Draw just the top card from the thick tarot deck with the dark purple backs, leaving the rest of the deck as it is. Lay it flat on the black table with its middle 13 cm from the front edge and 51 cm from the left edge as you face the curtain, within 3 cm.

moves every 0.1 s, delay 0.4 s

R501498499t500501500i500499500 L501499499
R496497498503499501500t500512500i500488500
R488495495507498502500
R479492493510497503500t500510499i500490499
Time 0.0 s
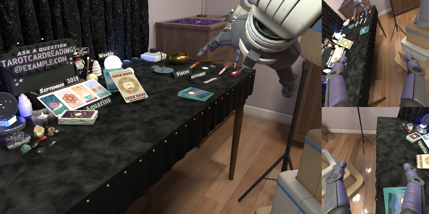C524 R550557497452553430417500556126t500426646i500574647e636499533 L536530361514554583581542459126t500575646i500426647e579492281

R472490491514497504500t500507499i500490499
R469489489516496505500t500506500i500489500
R468489489516496505500t500505500i500488500
R468489490516496505500t500506500i500488500
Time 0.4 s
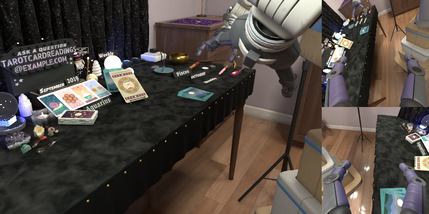C524 R546556496453557433416495555109t500437646i500562647e634499534 L536530361514554583581542459126t500575646i500426647e578492282

R467489490516496505500t500507500i500488500
R467489489516496505500t500508500i500488500
R466488488516496505500t500508500i500488500
R467489488516497505500t500508500i500488500
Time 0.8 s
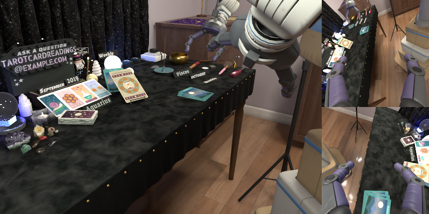C524 R532552493453568444414478546089t500444646i500549647e622496538 L536530361514554583581542459126t500575646i500426647e578492282

R467489489516497506500t500508500i500488500
R466489489516496506500t500509500i500488500
R466489489516496505500t500512500i500488500
R467489488516496505500t500512500i500495500
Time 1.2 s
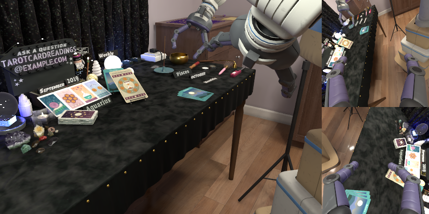C524 R515548488450577461414461531061t500456646i500533647e599490539 L536530361514554583581542459126t500575646i500426647e579492281

R466489488516496505500t500512500i500496500e454484478
R466489489516497505500t500512500i500498500e457482476
R466488489516497505500t500503499i500492498
R467490489516496505500t500510496i500481493
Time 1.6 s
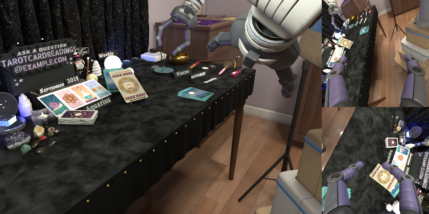C524 R501545484447581474415450517038t500467646i500521647e584486536 L536530361514554583581542459126t500575646i500426647e579492281

R466490489517496505500t500504499i500495498
R465489488517496505500t500511497i500490496
R464489488516496505500t500498502i500511504
R463490488517496505500
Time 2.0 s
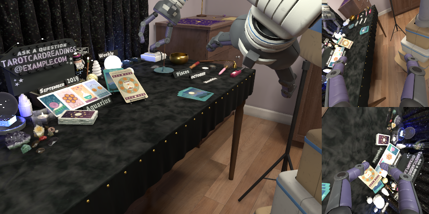C524 R485540480442581490419442499021t500478645i500516646e566479526 L536530361514554583581542459126t500575646i500426647e579492281

R464490488516496505500e474491458
R468490490514497505500t500498501
R477491493511498504500
R486495496507498503500
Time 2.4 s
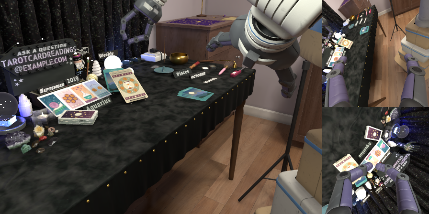C524 R469536475437578506423439479010t500484644i500511644e551475512 L536530361514554583581542459126t500575646i500426647e579492281

hold
hold
hold
hold
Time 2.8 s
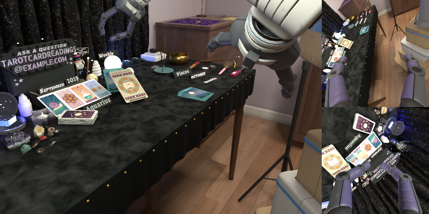C524 R456533471433572517428441464021t500481646i500518647e543472497 L536530360514554583581542459126t500575646i500426647e579492281

hold
R502498500
R503497500
hold
hold
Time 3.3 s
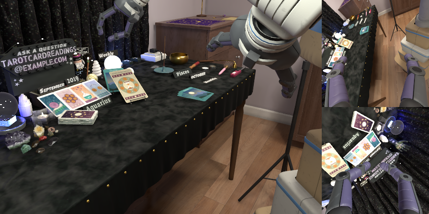C524 R455533472432571517429440463021t500481646i500518647e542472495 L536530361514554583581542459126t500575646i500426647e579492281

hold
R502500500 L502500500
R502504500e497514499 L502504500e497508503
R502510500e497525500 L502510500e497516504
R501515500e497530500 L502515501e496521504
R501520500e497533500 L502520500e496525504
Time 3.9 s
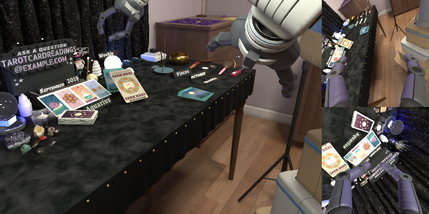C524 R455533472432571517429440463021t500481646i500518647e542472496 L536530361514554583581542459126t500575646i500426647e579492281

R501524500e497535500 L501524500e496527504
R502525499e497535499 L502525500e496528504
R502520499e497530499 L502521500e497524503
R502517500e497526498 L502517500e497520502
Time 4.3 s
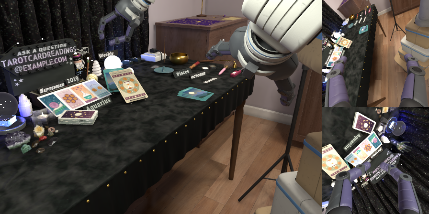C524 R455538472432571517429441463021t500481646i500518647e542480497 L536535361514554583581542459126t500575646i500426647e578499282

R501519500e497527498 L502519500e497522502
R501521500e497529498 L502521500e496524503
R501519500e497527498 L501520500e496522503
R502517500e497524498 L501517500e497520502
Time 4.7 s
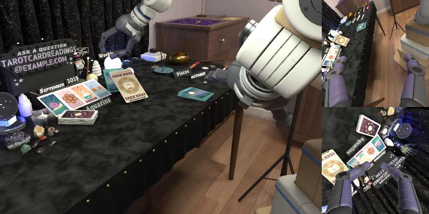C524 R455549472432571517429441463021t500481646i500518647e541497498 L536547361514554583581542459126t500575646i500426647e578513282

R502518499500500500500e497525498 L502518500e497522502
R502518499e497526497 L502518500e497522502
R501518500e497526498 L502518501e497521502
R501517500e497524498 L502517500e497520502
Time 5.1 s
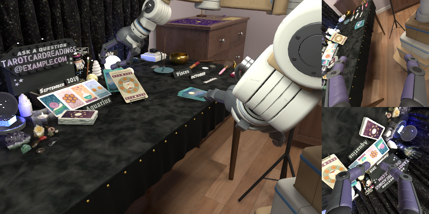C524 R455558472432571517429441463021t500481646i500518647e540506498 L536555361514554583581542459126t500575646i500426647e577521282

R502516500e497522498 L502516500e497519502
R502515500e497522498 L501516500e497519502
R501517500e497525498 L502518500e496521502
R501517500e497525498 L502517500e497521501
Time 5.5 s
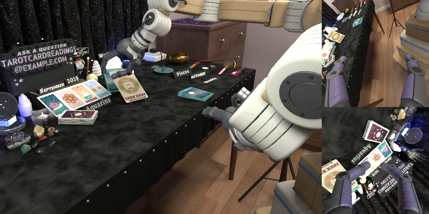C524 R455566471432571517429441463021t500481646i500518647e540517498 L536563361514554583581542459126t500575646i500426647e577531282

R502516500e497525498 L501516500e497521501
R502516500e497527497 L501517500e496523502
R501514499e496526497 L502515500e496522502
R501509499e496520496 L502510500e496516501
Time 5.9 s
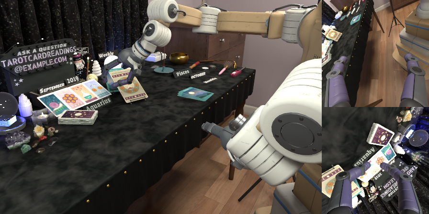C524 R455574472432571517428441463021t500481646i500518647e539527499 L536571361514554583581542459126t500575646i500426647e576540282

Re497514497 Le497509502
hold
hold
hold
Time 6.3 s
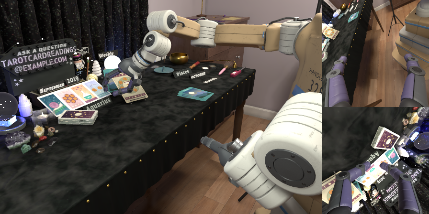C524 R455582472432571517429441463021t500481646i500518647e538540498 L536579361514554583581542459126t500575646i500426647e575552282

hold
hold
R502502500e499508497 L501502500e498502501
R502510500e498517497 L501510500e498510500
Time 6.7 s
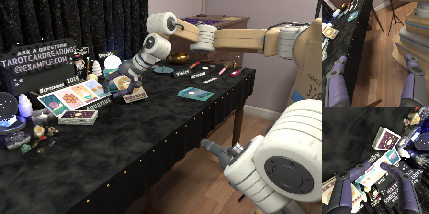C524 R455582472432571517429440463021t500481646i500518647e538541498 L536580361514554583581542459126t500575646i500426647e575552282

R501519500e497522498 L501518500e498519500
R500523499e497521500 L501523500e498524500
R501524499e498519501 L502525500e498526500
R502522500e498517502 L502523500e498524500
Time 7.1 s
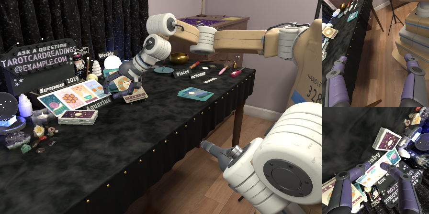C524 R456584472432571517429441463021t500481646i500518647e538542498 L536581361514554583581542459126t500575646i500426647e575553282

R502514500e497514501 L502516500e497519499
R502506500e497510499 L502508500e496514499
L501500500
hold
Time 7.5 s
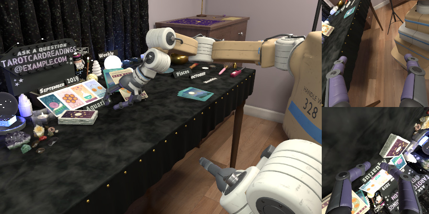C524 R455596471432571517429441463021t500481646i500518647e537553499 L536593361514554583581542459126t500575646i500426647e574565281

hold
hold
hold
hold
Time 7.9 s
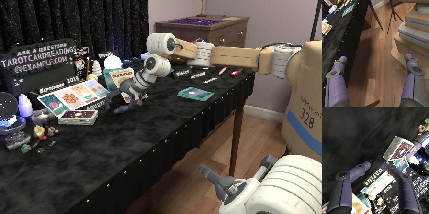C524 R455598472432571517429440463021t500481646i500518647e536555499 L536595361514554583581542459126t500575646i500426647e574569281

R502500500
Re500497500
R501500500
R501500500e500495501
R501502500e500496501
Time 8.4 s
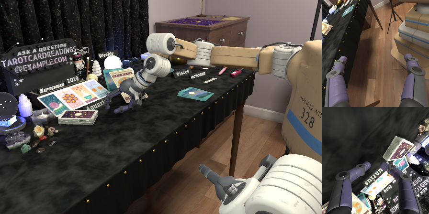C524 R455598472432571517429441463021t500481646i500518647e536555499 L536595361514554583581542459126t500575646i500426647e574569281

Re499498498
R502500500
R502501500e500496500
R501498500e499500497
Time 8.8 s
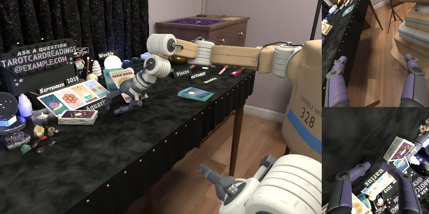C524 R455599472432571517429440463021t500481646i500518647e537553500 L536595361514554583581542459126t500575646i500426647e574569281

hold
hold
hold
hold
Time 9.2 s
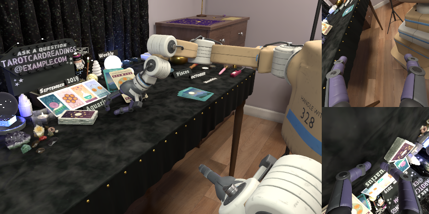C524 R455599472432571517429441463019t500482645i500518647e537552500 L536595361514554583581542459126t500575646i500426647e574569281

hold
R499492499
R494485499e497486494
R484482500e495481490
R475484502e493487483
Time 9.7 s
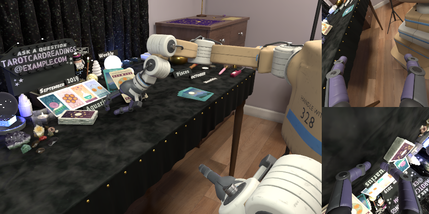C524 R455599472432571517428441463020t500481646i500518647e537553500 L536595361514554583581542459126t500575646i500426647e574569281

R468488503e490493478
R465493504e490494472
R467497503
R471499502
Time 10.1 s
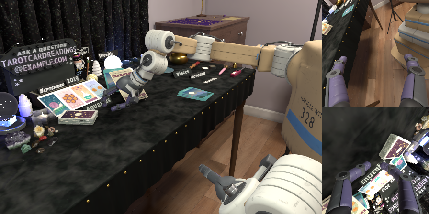C524 R452595472432571517429441463021t500481646i500518647e536548498 L536595361514554583581542459126t500575646i500426647e574569281

R481503501
R491504501
R497503499
hold
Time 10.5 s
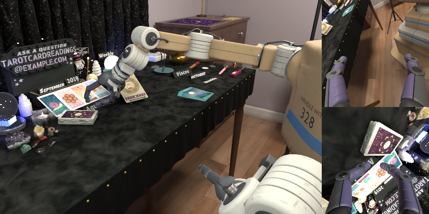C524 R437592473433572517428441463021t500481646i500518647e532545487 L536595361514554583581542459126t500575646i500426647e574569281

R502499498
hold
hold
hold
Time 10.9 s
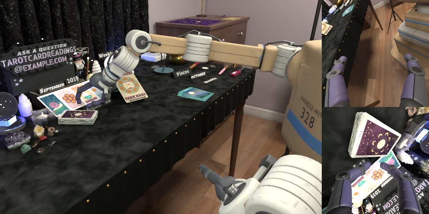C524 R430594473432571517428441463021t500481646i500518647e530545479 L536595361514554583581542459126t500575646i500426647e574569281

hold
hold
R504498500
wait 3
R502498492
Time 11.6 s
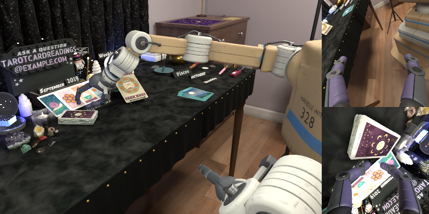C524 R430594473432571517429441463021t500481646i500518647e530545479 L536595361514554583581542459126t500575646i500426647e574569281

R501498485
R501497482
R502497484
R503498489
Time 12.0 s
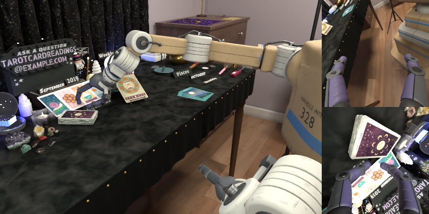C524 R430594473432571517429441463021t500481646i500518647e530545480 L536595361514554583581542459126t500575646i500426647e574569281

hold
hold
hold
R503498504
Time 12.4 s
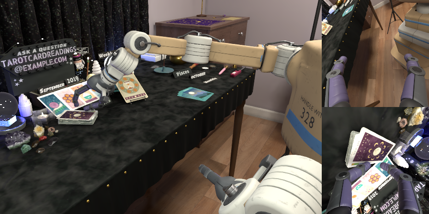C524 R430593466432571517429441463021t500481646i500518647e529545474 L536595361514554583581542459126t500575646i500426647e574569281

R503497508
R503497510
R503499510
hold
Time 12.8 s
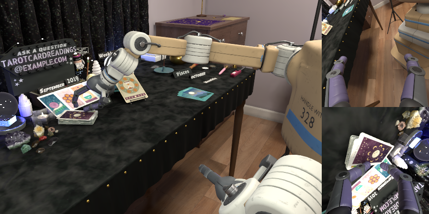C524 R430593465432571517429441463021t500481646i500518647e529545473 L536595361514554583581542459126t500575646i500426647e574569281

R502500502
R502500499
hold
hold
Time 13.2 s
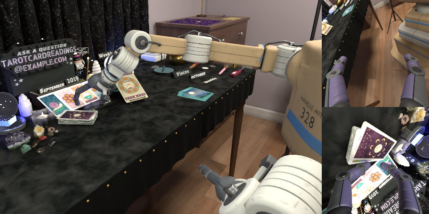C524 R430593469432571517429441463021t500481646i500518647e529545477 L536595361514554583581542459126t500575646i500426647e574569281

R503499500
hold
hold
hold
hold
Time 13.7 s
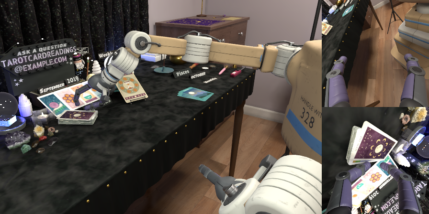C524 R430593469432571517429441463021t500481646i500518647e529545476 L536595361514554583581542459126t500575646i500426647e574569281

R502499498
R502499496
R502499494
R502499492
R503499491
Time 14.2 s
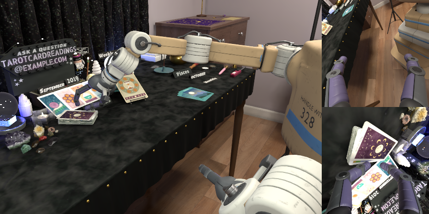C524 R430594469432571517429441463020t500481646i500518647e529545477 L536595361514554583581542459126t500575646i500426647e574569281

R503498491
R502498491
R502498492t500499501
R503495495
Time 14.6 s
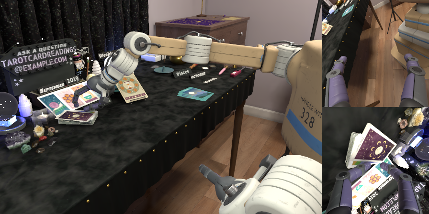C524 R430594466432571517429441463020t500482646i500518647e529545474 L536595361514554583581542459126t500575646i500426647e574569281

R504492498
R504494500
Rt500501499
hold
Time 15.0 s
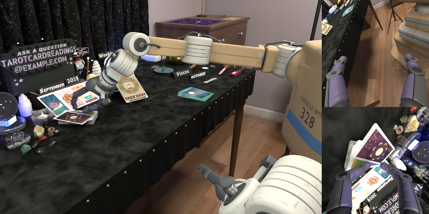C524 R430593462432571517428441463021t500481646i500518647e529545471 L536595361514554583581542459126t500575646i500426647e574569281

hold
R509498491496506505500
R515498482491511509500
R516498480490512509500
R514498481491512509500
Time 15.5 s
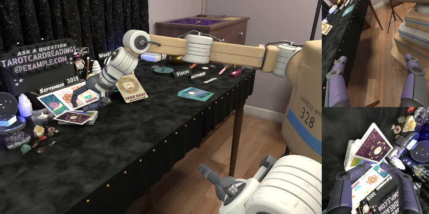C524 R430592462432571517429441463020t500482646i500518647e529544471 L536595361514554583581542459126t500575646i500426647e574569281

R512497483491512509500
R510498485491511508500
R508498487492510508500e499505490
R507500488493510507500
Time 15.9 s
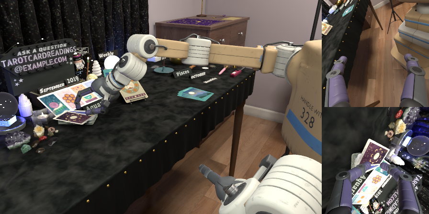C524 R436591454426564520433428484020t500482646i500518647e529548476 L536595361514554583581542459126t500575646i500426647e574569281

R506503490493510507500
R505508492493510507500
R504511494494508506500
R502513496495506505500
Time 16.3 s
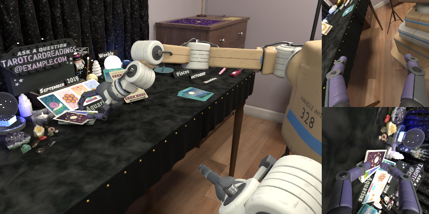C524 R438591449423558524440420501020t500482646i500518647e529551475 L536595361514554583581542459126t500575646i500426647e574569281

R498511500
R493507503
R489503506
R487499506
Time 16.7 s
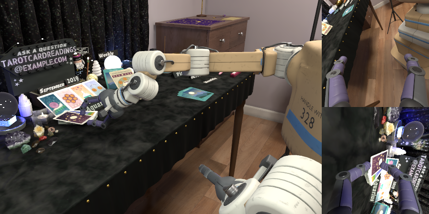C524 R440595445421554529449416517020t500482646i500518647e528555471 L536595361514554583581542459126t500575646i500426647e574569281

R491498505
hold
hold
hold
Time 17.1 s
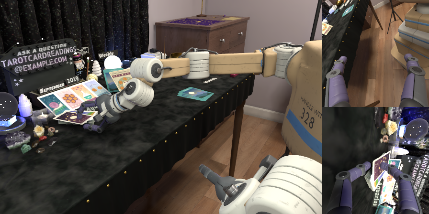C524 R435598447421553530450415519020t500482646i500518647e528557470 L536595361514554583581542459126t500575646i500426647e574569281

hold
hold
R501498501
hold
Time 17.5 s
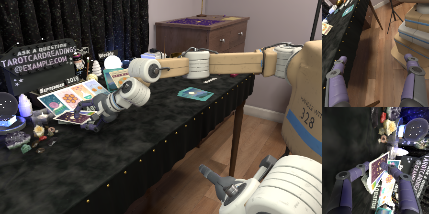C524 R433598447421553530450415519020t500482646i500518647e528556469 L536595361514554583581542459126t500575646i500426647e574569281

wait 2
R502498500t500504500i500495500
R502497500
R502496500t500504500i500495500
R502496501t500504500i500495500
R501496501t500504500i500495500
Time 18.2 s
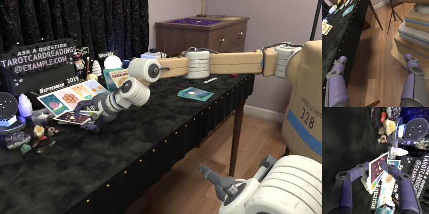C524 R433598448421553530450415518020t500482646i500518647e528556469 L536595361514554583581542459126t500575646i500426647e574569281

R501495501t500504500i500495500
R502494500t500504501i500495500
R502492500t500504501i500495500
R502487500t500505500i500496500
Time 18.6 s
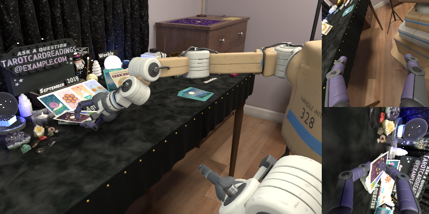C524 R433597448421553530450415518008t500487646i500512647e528556469 L536595361514554583581542459126t500575646i500426647e574569281

R502482500t500503498i500495498
R504475500t500505497i500491495
R507471499t500508496i500486493e500484495
R514472496t500508496i500488494
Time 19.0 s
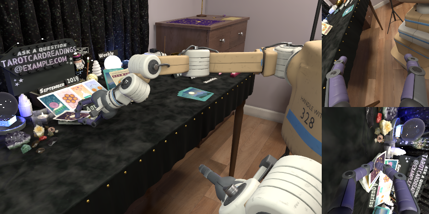C524 R433595448421553530450415519000t500492647i500507647e528555469 L536595361514554583581542459126t500575646i500426647e574569281

R520476493500500500500t500508496i500488494
R518486494500494500500
R512494495500488500500
R510499497500485500500
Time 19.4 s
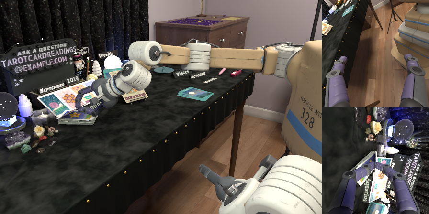C524 R435584447420553529450415518000t500493646i500505646e528550469 L536595361514554583581542459126t500575646i500426647e574569281

R511500496500484500500
R512500497500483500500
R512500497500482500500
R512500497499482501500
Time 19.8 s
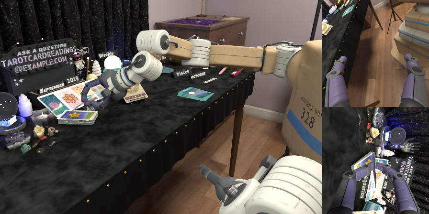C524 R441579444417552520449415512000t500493645i500505646e529549474 L536595361514554583581542459126t500575646i500426647e574569281

R513500498499482501500
R514499499500483500500e513502529
R516500499500483500500
R517500499499483501500
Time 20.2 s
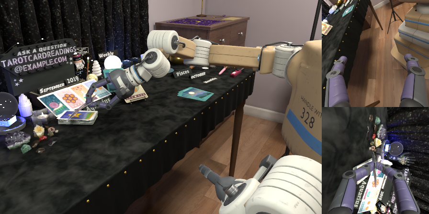C524 R445579442415552498448415499000t500493645i500505646e532551488 L536595361514554583581542459126t500575646i500426647e574569281

R519501500499482501500
R522501502500482500500
R525501503500482500500
R530502503500482501500
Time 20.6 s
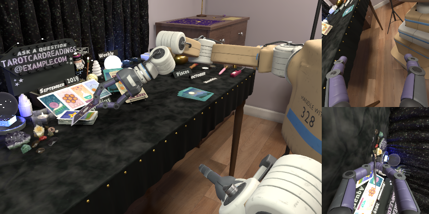C524 R451580441417551478450414487000t500493645i500505646e537553501 L536595361514554583581542459126t500575646i500426647e574568281

R536504505499483501500
R542506508499487500500
R545509510500492500500
R537516513500496500500
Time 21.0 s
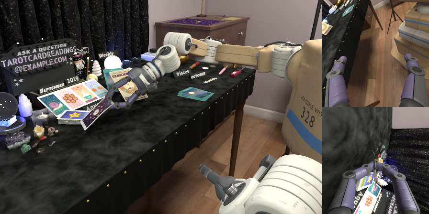C524 R461581441425551457456414475000t500493645i500505646e545555513 L536595361514554583581542459126t500575646i500426647e574569281

R525522515
R517523513
R512519509
R509515506500499500500
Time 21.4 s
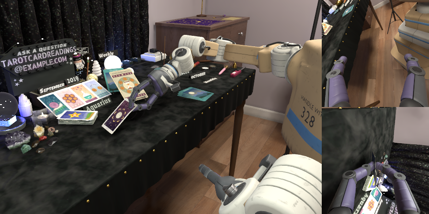C524 R479585445432550446462413468000t500493645i500505646e558557525 L536595361514554583581542459126t500575646i500426647e574569281

R506510504
R504505502
hold
hold
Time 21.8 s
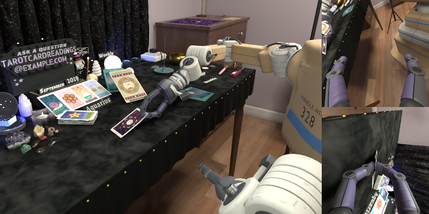C524 R485594450433550445461413468000t500493645i500505646e568558531 L536595361514554583581542459126t500575646i500426647e574569281

hold
hold
hold
R500498498
hold
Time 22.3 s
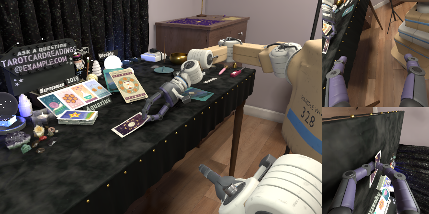C524 R486597451433550445462413468000t500493645i500505646e570558532 L536595361514554583581542459126t500575646i500426647e574569281

hold
hold
R503500501t500504498i500493497
R505502503t500500499i500499500
R507502505t500498500i500502500
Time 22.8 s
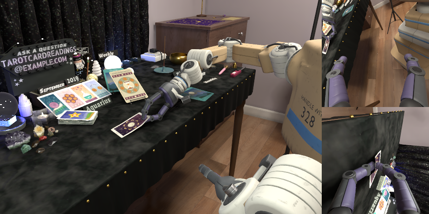C524 R486597450433550445462413468000t500493645i500505646e570558531 L536595361514554583581542459126t500575646i500426647e574569281

R510501506t500496500i500504500
R514499509t500491500i500511500
R517497513t500491500
R516490512t500495500
R513481510
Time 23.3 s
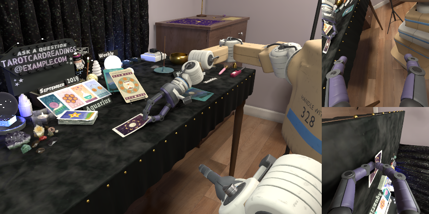C524 R488598452433550445462413468000t500491645i500506647e572558532 L536595361514554583581542459126t500575646i500426647e574569281

R509474506
R506471503
R503480501
hold
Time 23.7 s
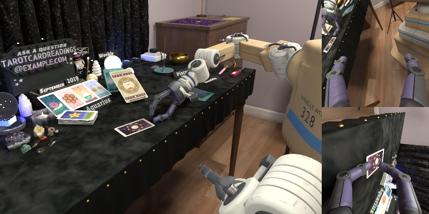C524 R494596457433550445462413468017t500482646i500516647e580554536 L536595361514554583581542459126t500575646i500426647e574569281

hold
hold
R495498496500504500500
R489498493500509500500
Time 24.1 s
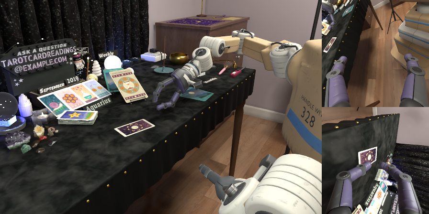C524 R496587459433550445462413468018t500483646i500517647e583551537 L536595361514554583581542459126t500575646i500426647e574569281

R483499491500514500500
R478499490500518500500
R475499489500519500500e450510474
R472499488500520500500e445507466
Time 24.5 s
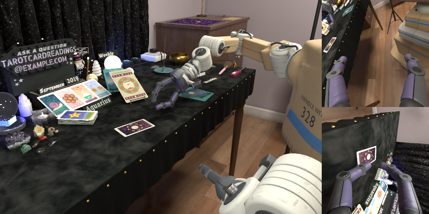C524 R494587458431550448460413470018t500483646i500517647e581551536 L536595361514554583581542459126t500575646i500426647e574568281

R470498488501520500500e444502460
R468498488501519501500
R464499488501519501500
R460501488501519500500
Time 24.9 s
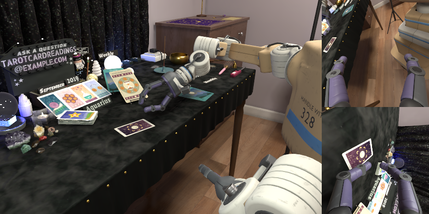C524 R484587454420550466453413481018t500483646i500517647e565556529 L536595361514555583581542459126t500575646i500426647e574569281

R455501488501517500500
R452502488501515500500
R451503489500510501500e483498463
R451504491500506501500e488497470
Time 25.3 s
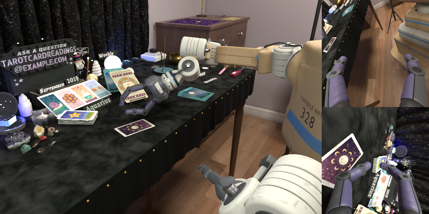C524 R468587450414550489450413494018t500483646i500517647e545557512 L536595361514554583581542459126t500575646i500426647e574569281

R450507498e491497475
R453511504
R461509507
R474506507
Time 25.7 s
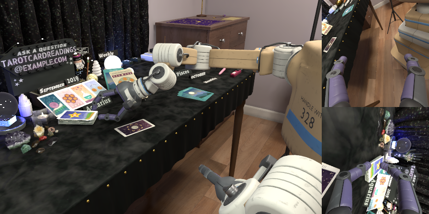C524 R446589445414551505449414503018t500483646i500517647e533556492 L536595361514554583581542459126t500575646i500426647e574569281

R485504509
R493502510
R498500510
R500499510
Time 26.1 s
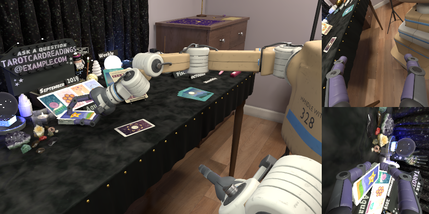C524 R428594446414551507449414504018t500483646i500517647e530556482 L536595361514554583581542459126t500575646i500426647e574569281

R501498508
R502498505
hold
hold
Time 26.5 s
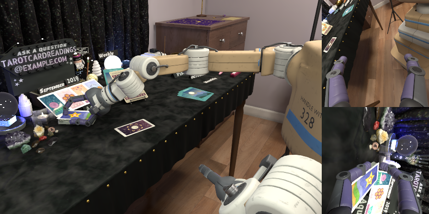C524 R424595450414550507450414504018t500483646i500517647e530556481 L536595361514554583581542459126t500575646i500426647e574569281

R502497497
R503492493
R508482490
R512474489
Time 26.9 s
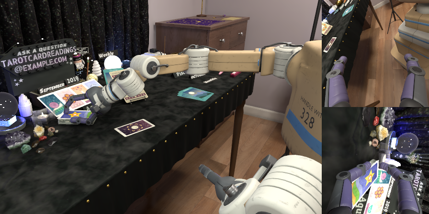C524 R424595452414550507450413504018t500483646i500517647e530556483 L536595361514554583581542459126t500575646i500426647e574569281

R509481494
R504492498
hold
hold
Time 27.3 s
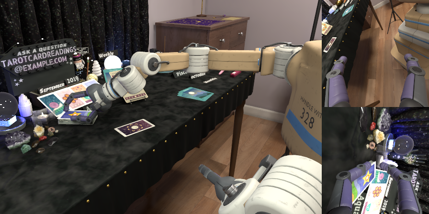C524 R426590448414550506450413504018t500483646i500517647e530555482 L536595361514554583581542459126t500575646i500426647e574569281

hold
hold
hold
R502499501
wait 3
R512483497t500487500i500512500
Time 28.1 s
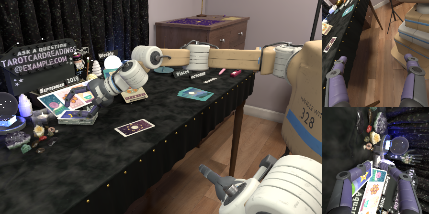C524 R428587447414550507450413504018t500483646i500517647e530553482 L536595361514554583581542459126t500575646i500426647e574569281

R524468494t500476500i500524500e501485505
R532463494t500474500i500526500e502482505
R534467494
R530473496t500493500
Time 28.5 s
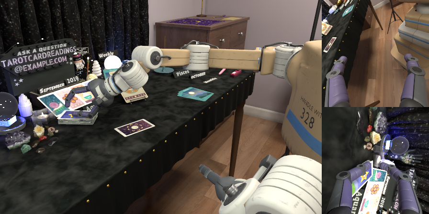C524 R428587447414550507450414504019t500482646i500518647e530553482 L536595361514554583581542459126t500575646i500426647e574569281

R522482497
R512490498
hold
hold
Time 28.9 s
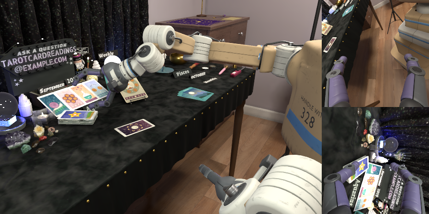C524 R441572444413549506451413504072t500455646i500543647e531547486 L536595361514554583581542459126t500575646i500426647e574569281

hold
hold
hold
hold
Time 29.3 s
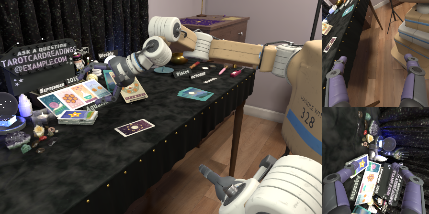C524 R445569444414550506450413504075t500454646i500545647e531545485 L536595361514554583581542459126t500575646i500426647e574569281

hold
hold
hold
hold
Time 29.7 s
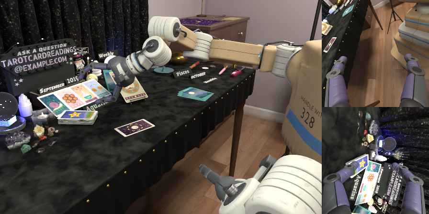C524 R445569444414550507450413504075t500454646i500545647e531545485 L536595361514554583581542459126t500575646i500426647e574569281

hold
hold
hold
hold
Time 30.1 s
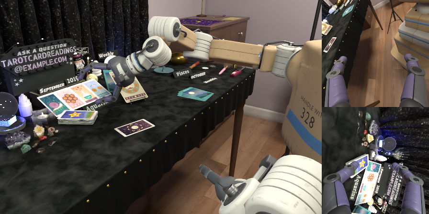C524 R445569444414550507450413504075t500454646i500545647e531545485 L536595361514554583581542459126t500575646i500426647e574569281

done
